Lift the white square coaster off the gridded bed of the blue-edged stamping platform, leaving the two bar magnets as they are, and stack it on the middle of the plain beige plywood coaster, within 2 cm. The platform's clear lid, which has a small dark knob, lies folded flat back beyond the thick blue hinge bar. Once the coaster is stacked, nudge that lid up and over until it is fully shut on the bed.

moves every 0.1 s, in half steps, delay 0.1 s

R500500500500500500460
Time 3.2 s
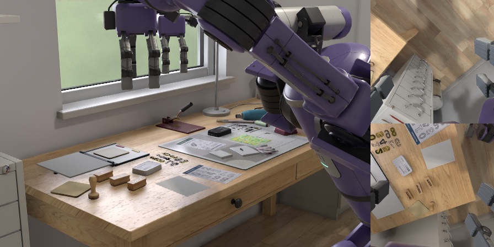C515 R486559639500600499522499402128e563522665 L472547518500600500523500403128e517509451

R493508510501498502460
R477520526504494502460
R462536547507490503460
R449548562509486506460
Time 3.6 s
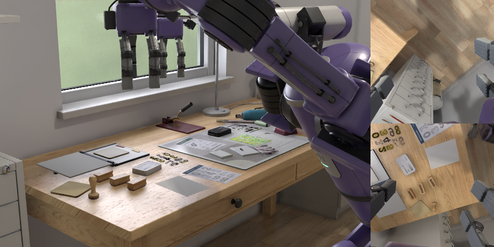C515 R484561642499600501524501403113e562523665 L472547518500600500523500403128e517509451

R443554571512484506460
R440554573513484508460
R440556573513484508460
R441558575513484508460
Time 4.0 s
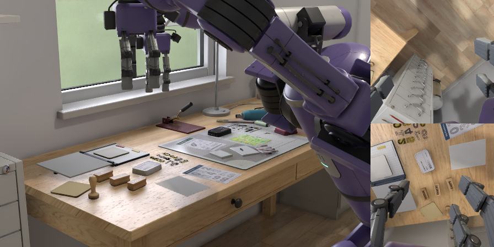C515 R471574658494599509536510407069e557524666 L472547518500600500523500403128e517509451

R439556576511484509470
R438556575511484509500
R438556575513484508500
R438556575514482509500
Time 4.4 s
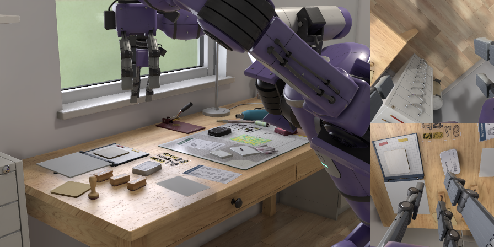C515 R458586675488598516546519413030e550527667 L472547518500600500523500403128e517509451

R438556575514482509500
R438556575513484508500
R438556575513484508500
R438556575511484509500
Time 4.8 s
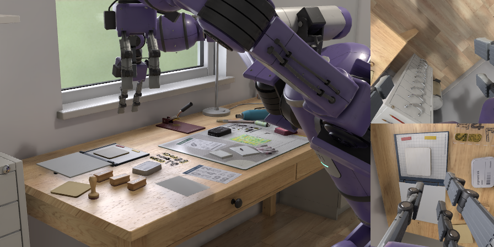C515 R444599691481596522555529422030e541531667 L472547518500600500523500403128e517509451

R439556576511484509500
R438556575514484509500
R438558572513484508500
R439562569510486507500
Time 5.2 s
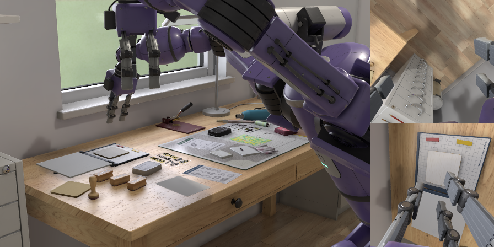C515 R431611707473592527562539432030e529538666 L472547518500600500523500403128e517509451

R442568567509490506500
R445570560509492506500
R454564548
R463552534502498503500
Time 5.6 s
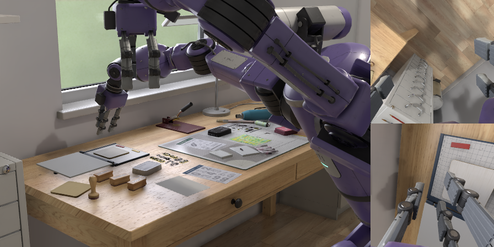C515 R419626721468590530566544439030e513552662 L472547518500600500523500403128e517509451

R477534519
R490514507
hold
hold
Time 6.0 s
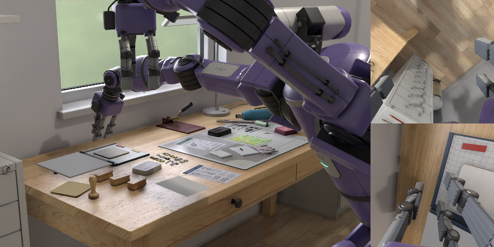C515 R415631724467589530566545440030e503564657 L472547518500600500523500403128e517509451

R498504501
R497516502
R498530501
R501538504
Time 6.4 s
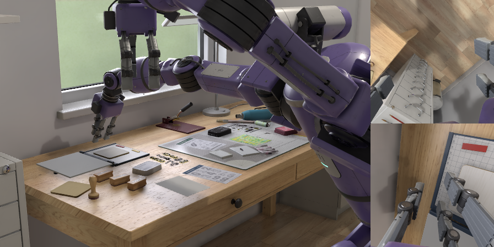C515 R415634724466589530566545440030e503565656 L472547518500600500523500403128e517509451

R499538506
R498532501
R500520500
R503508498
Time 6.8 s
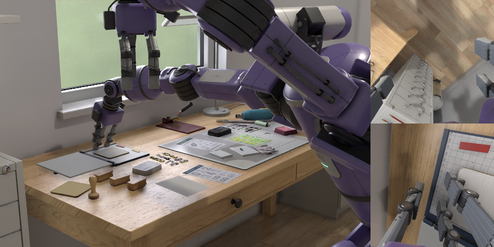C515 R415641725466589530566545440030e500572653 L472548518500600500523500403128e517509451

R509502491e522466521
R522498482
R534500473 L500500500
R537500466500500500500
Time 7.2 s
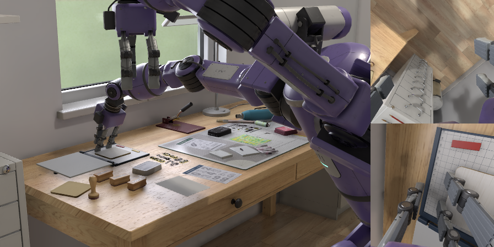C515 R418642722466589531566546440030e505565658 L472548518500600500523500403128e517509451

R535500467
R524498475
R515492487
R507474493498500497500
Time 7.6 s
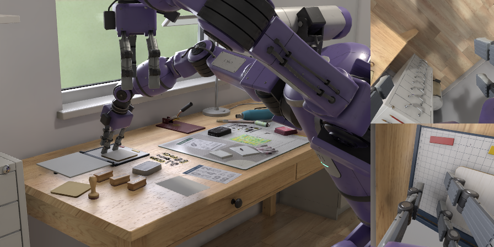C515 R425641716466589531565546440030e515554664 L472547518500600500523500403128e517509451

R507460493495500494540
R515468487488500487540
R524490478480500480540
R529504472477500475540
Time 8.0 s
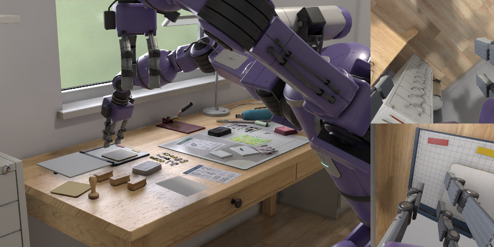C515 R428635714473593525568537437033e517551664 L472547518500600500523500403128e517509451

R531508471476500473540
R530508473477500475540
R528508474478500476540
R524506478482500478540
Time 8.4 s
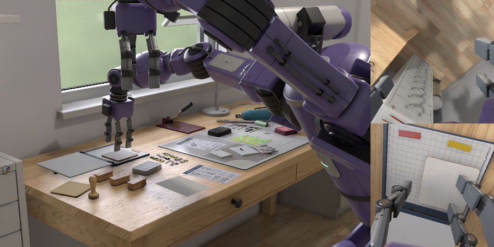C515 R433636709489599511573515433070e511555662 L472547518500600500523500403128e517509451

R517506483487500485537
R509504491494500492500
R503500498
hold
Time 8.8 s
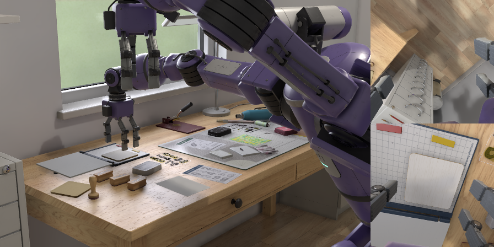C515 R437637705500600500574500433110e506561658 L472547518500600500523500403128e517509451

R501500502500500500500
hold
hold
hold
R498520501
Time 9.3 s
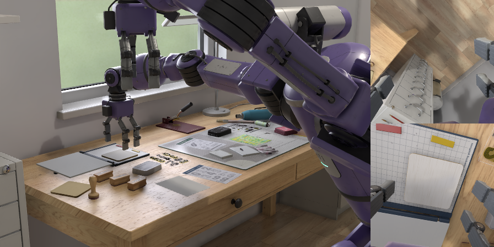C515 R437637705500600500574500433116e506561658 L472547518500600500523500403128e517509451

R500542503
R498548501
R500540503
R500522500
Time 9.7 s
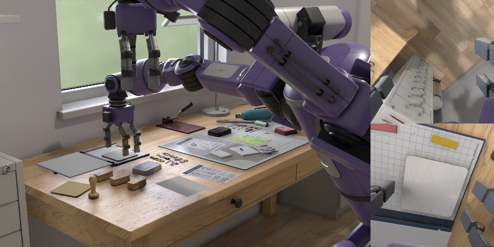C515 R437644705500600500574500432116e504565657 L472548518500600500523500403128e517509451

hold
hold
R500500500500500500473
hold
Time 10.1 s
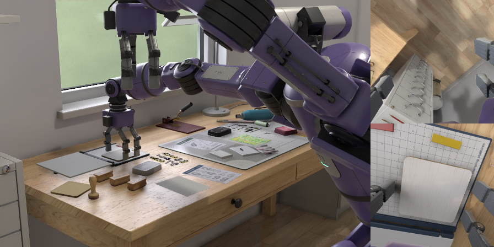C515 R437647706500600500574500432116e503567657 L472547518500600500523500403128e517509451

hold
hold
hold
hold
hold
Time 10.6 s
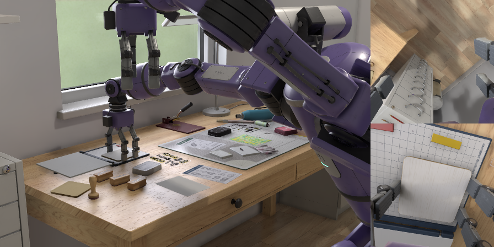C515 R437647706500600500574500432099e503567656 L472547518500600500523500403128e517509451

hold
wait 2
R498478494500502500500
R497454485500504500500
R494430465500512500500
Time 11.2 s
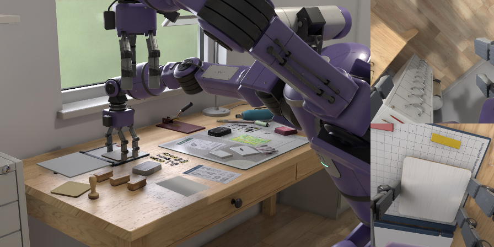C515 R437645705500600500573500432099e504566657 L472548518500600500523500403128e517509451

R491424443500518500500
R484428427500526500500
R479440419498532501500e515454504
R473462418497536500500
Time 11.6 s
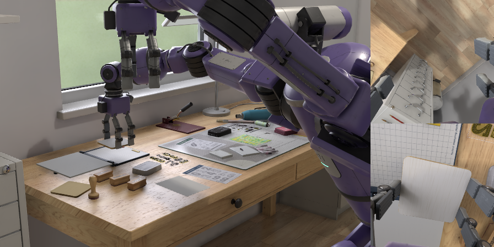C515 R435632696500600501566501425099e511553661 L472547518500600500523500403128e517509451

R471482419497536500500
R470496421500536500500
R469500423500538500500
R468500422497538500500
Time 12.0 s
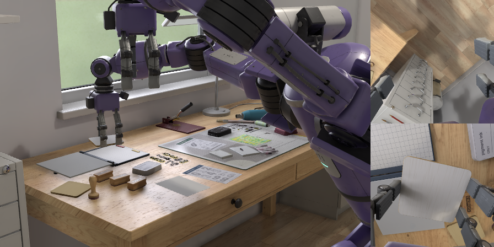C515 R429625676500600501540501409099e510549660 L472547518500600500523500403128e517509451

R468500422497538500500
R469500423500536500500
R469500423500536500500
R471500422500538500500
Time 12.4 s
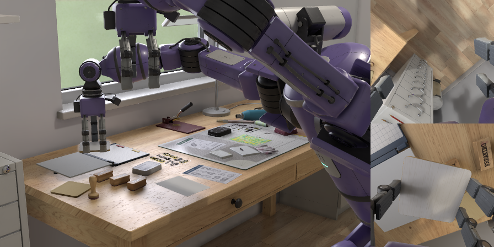C515 R422625659500600500513500401099e505551656 L472547518500600500523500403128e517509451

R469500423500538500500
R471500422498536501500
R471504425498536501500e466504470
R472522427500536500500e463508465
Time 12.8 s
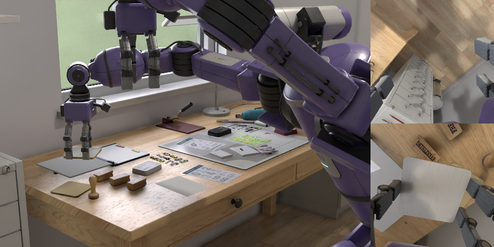C515 R415625642500600500485500401099e498553651 L472547518500600500523500403128e517509451

R475542434500532500500
R483554453500522500500
R491548474498514501500
R496528491
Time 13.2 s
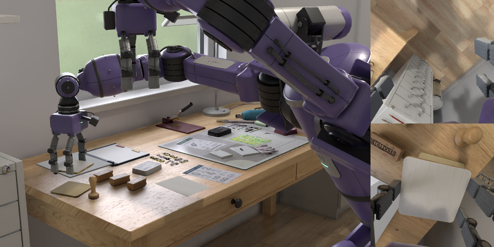C515 R410632629501600500462500407099e491556644 L472548518500600500523500403128e517509451

hold
R500500500
hold
R500502500
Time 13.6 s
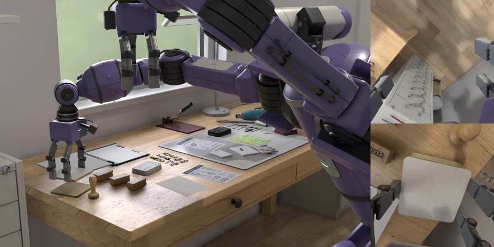C515 R409636627500600500460500408099e490558644 L472547518500600500523500403128e517509451

R500516500
R502530499
R502540499503500500500
R500542500
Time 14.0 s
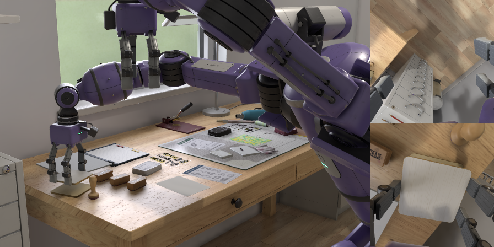C515 R409639627500600499460500408099e490559644 L472547518500600500523500403128e517509451

R500534500
R500522500500500500517
R500512500
hold
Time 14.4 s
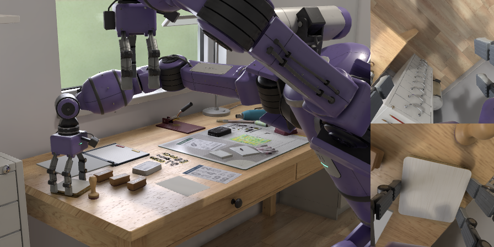C515 R409646627500600501460501408099e489562643 L472547518500600500523500403128e517509451

hold
hold
hold
hold
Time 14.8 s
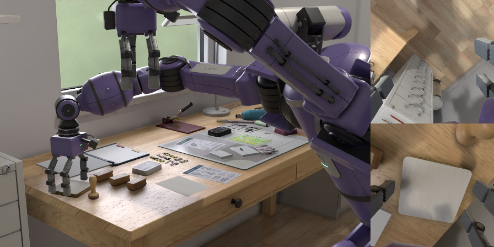C515 R409647627500600501460501408116e489563642 L472547518500600500523500403128e517509451

hold
R501478502
R500452503500502500460
R496424505504502502460e506462505
R496412508507504503460
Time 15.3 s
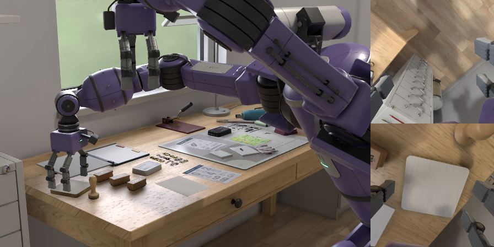C515 R409642627500600501459501409116e490561643 L472547518500600500523500403128e517509451

R493412510515506507500
R494428512523510508460
R496456508527512510460
R496484505530512511460
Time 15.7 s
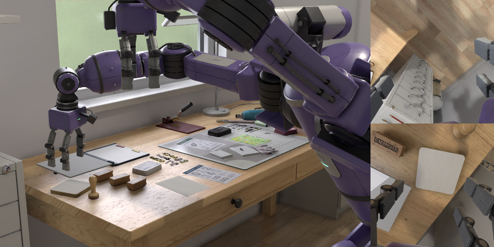C515 R408624629495599512455508411084e492552644 L472547518500600500523500403128e517509451

R496502505531512512460
R491508511531514512460
R481520531531514512460
R468534551528512512460e474516474
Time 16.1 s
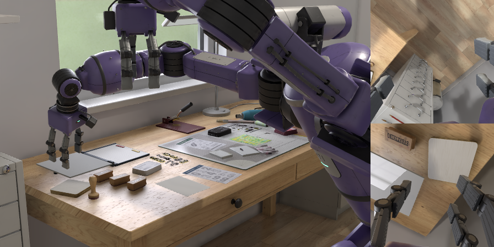C515 R407623631489593535445523420066e490552643 L472547518500600500523500403128e517509451

R460544564521508509472
R458546568516506505500
R466542559511504505500
R474530543507502503500
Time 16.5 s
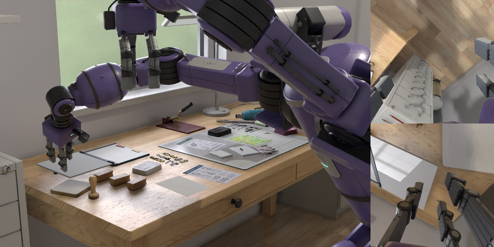C515 R399631644487585551437533429027e485557637 L472547518500600500523500403128e517509451

R485514523504500502500
hold
hold
hold
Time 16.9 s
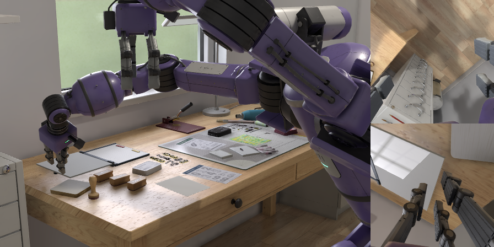C515 R396635650486583554436534431020e483561634 L472547518500600500523500403128e517509451

hold
R500502500e504512505
Re506522508
Re506528508
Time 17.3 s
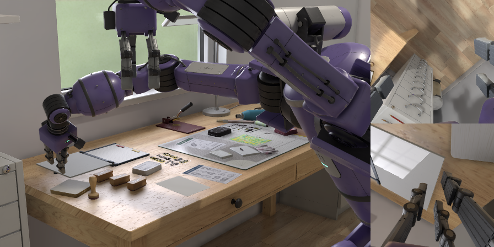C515 R396635650486583554436534431020e483562635 L472547518500600500523500403128e517509451

Re505530506
Re504532505
R500500500e506536505
Re505538504
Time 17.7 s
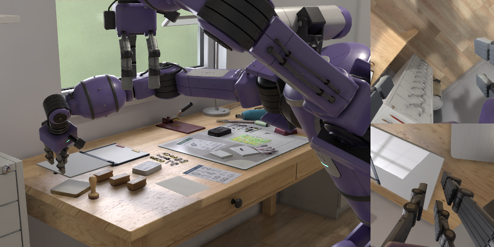C515 R396635650486583554436534431020e485568636 L472547518500600500523500403128e517509451

Re507538503
Re504536499
Re502538496
Re504538495
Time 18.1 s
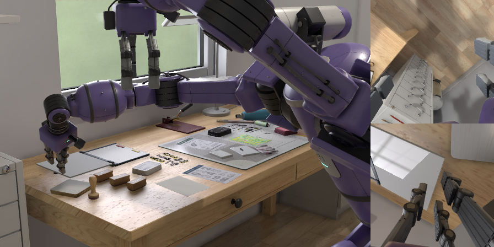C515 R396635650486583554437534431020e486576637 L472547518500600500523500403128e517509451

Re503538493
R498500501e503536490
Re501538487
R501500502e503530490
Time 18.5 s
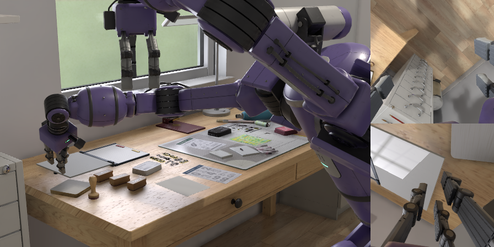C515 R396636650486583554437534431020e486584636 L472547518500600500523500403128e517509451

hold
hold
hold
R499514498
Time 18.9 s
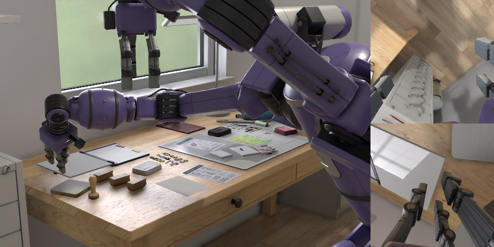C515 R396636650486583554437534431020e487588634 L472547518500600500523500403128e517509451

R497528500
R501532502
R504522505
R507512507
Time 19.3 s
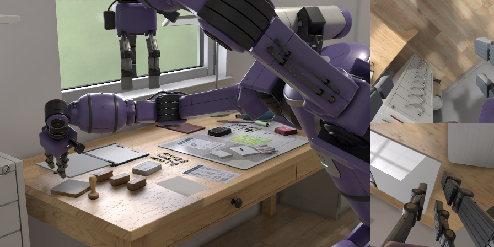C515 R395639650486583554437534431020e487590634 L472547518500600500523500403128e517509451

R509504509
R506502508
R505498506
R504482505
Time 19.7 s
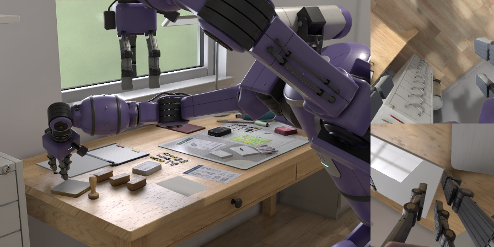C515 R397642651486583554437534431020e488591635 L472547518500600500523500403128e517509451

R505462506502500499500
R505446506503500498500
R506440505506500495500
R510432510510502493500
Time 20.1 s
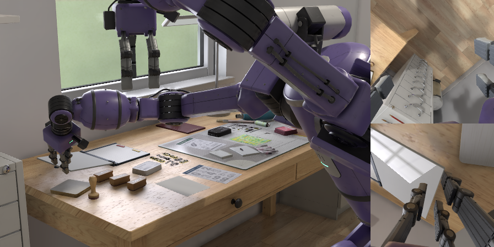C515 R398637652486583554437535431020e489588637 L472547518500600500523500403128e517509451

R515426517510500490500
R523420525510500490500
R533418535509502491500
R540426545504502492500
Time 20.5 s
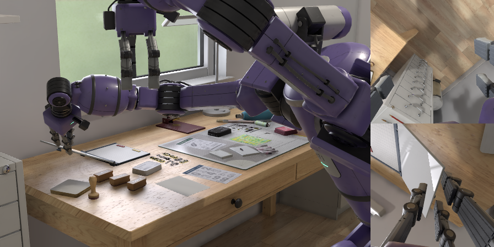C515 R401619656491579561439544434020e488581638 L472548518500600500523500403128e517509451

R546434553499502496500
R555450562496502501500e553462563
R561464567491502504500e570456573
R563476573484502512500
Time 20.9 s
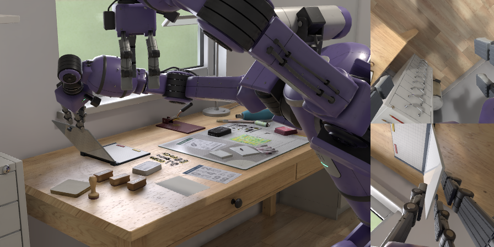C515 R411604667494579561440546435020e495573649 L472548518500600500523500403128e517509451

R560482570476500518500e606418579 Le498500501
R551488557476500518500e601386558
R540492542479500515500e586362527
R535498531481500514500
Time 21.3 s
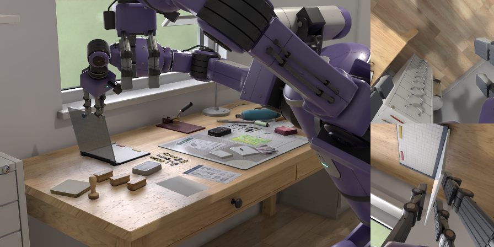C515 R424600681485586549435529430020e516555664 L472547518500600500523500403128e517509451

R535500534477500516500
R543504543472500520530
R550506555469500522500
R551514560469500522500
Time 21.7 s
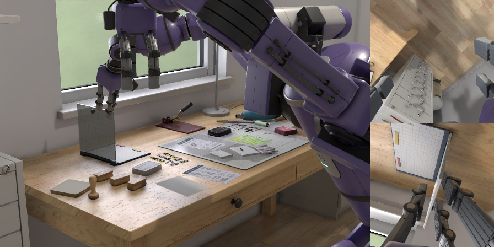C515 R432600689474590535433509426020e529523659 L472548518500600500523500403128e517509451

R549526558470500524500
R549534554470502524500
R545538549470502524500
R543544546472500523500
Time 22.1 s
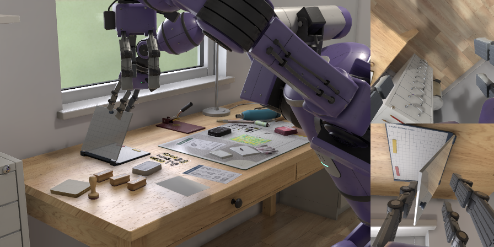C515 R443605702457589515434480428050e542520662 L472547518500600500522500403128e517509451

R536546536475500520500
R526540526482500516500
R518532519487500512500
R517528517487500512500
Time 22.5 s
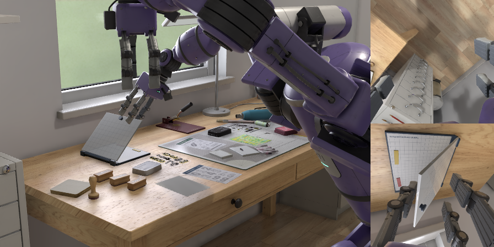C515 R450613710443582499439457434050e549528668 L472547518500600500523500403128e517509451

R518536519488500511500
R521550522489500508500
R522558524490500507500
R517560520495500506500e516572515
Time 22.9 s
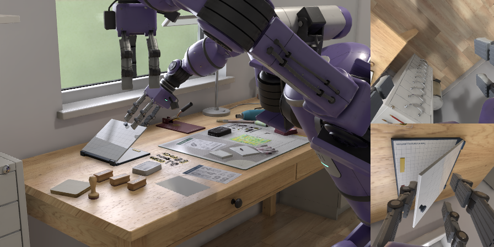C515 R455622715436577491443446438050e554540672 L472547518500600500523500403128e517509451

R513560515e513566511
R509554509e506552505
R505544506e502544503
R504536505e511552502
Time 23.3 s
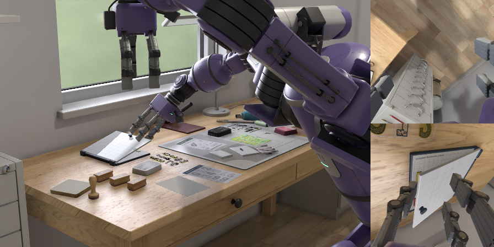C515 R458633718434574489445442439050e556554674 L472547518500600500523500403128e517509451

R502528503e514560499 Le498502501
R505516506e512542499
R509504509e512522499
R514500512 Le503500500
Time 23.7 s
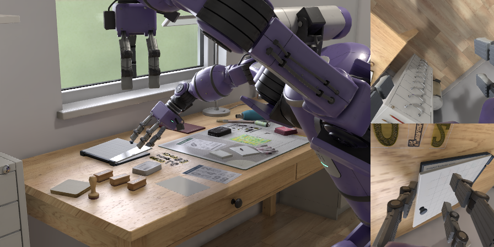C515 R458641719434575489445443440050e559565674 L472547518500600500523500403128e517509451

R516498515
R508494511
hold
hold
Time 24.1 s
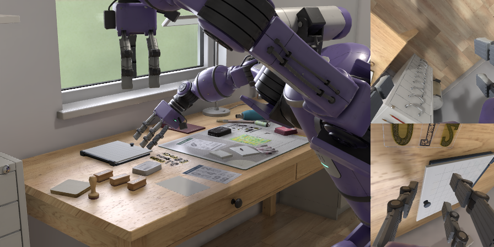C515 R461641722434575489445443439050e560566674 L472547518500600500523500403128e517509451

hold
R506474498500500497540
R515446494502500496540
R526424481506498488540e545444497
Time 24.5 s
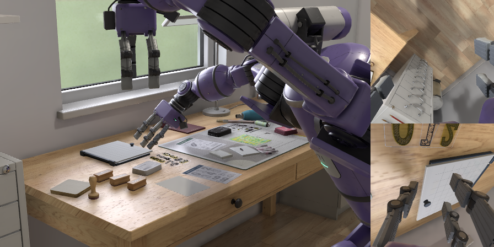C515 R462639722435575490444443440050e561564674 L472548518500600500523500403128e517509451

R532414472512498482540
R526424471513498481540
R518448477510498483540e510434490
R508474487506498491538e501462494
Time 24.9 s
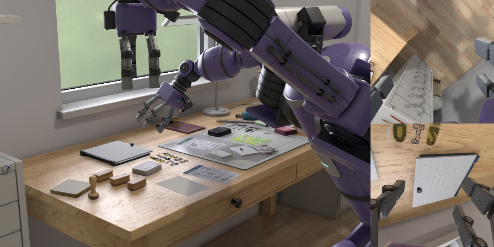C515 R468622717444583495439455435090e569549673 L472547518500600500523500403128e517509451

hold
hold
hold
hold
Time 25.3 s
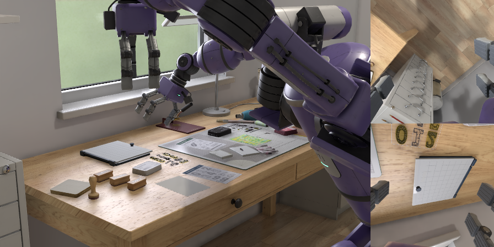C515 R469619715447585497438459433128e569544673 L472547518500600500523500403128e517509451

hold
hold
hold
hold
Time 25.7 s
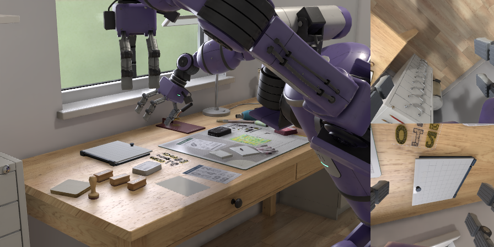C515 R469619715447585497438459433128e569544673 L472547518500600500523500403128e517509451

hold
hold
hold
hold
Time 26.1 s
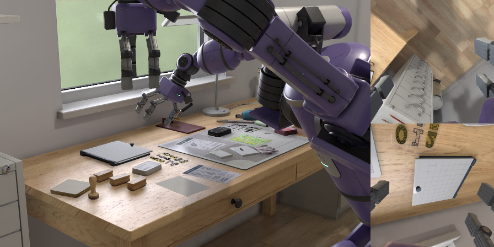C515 R469619715447585497438459433128e569544673 L472547518500600500523500403128e517509451

done
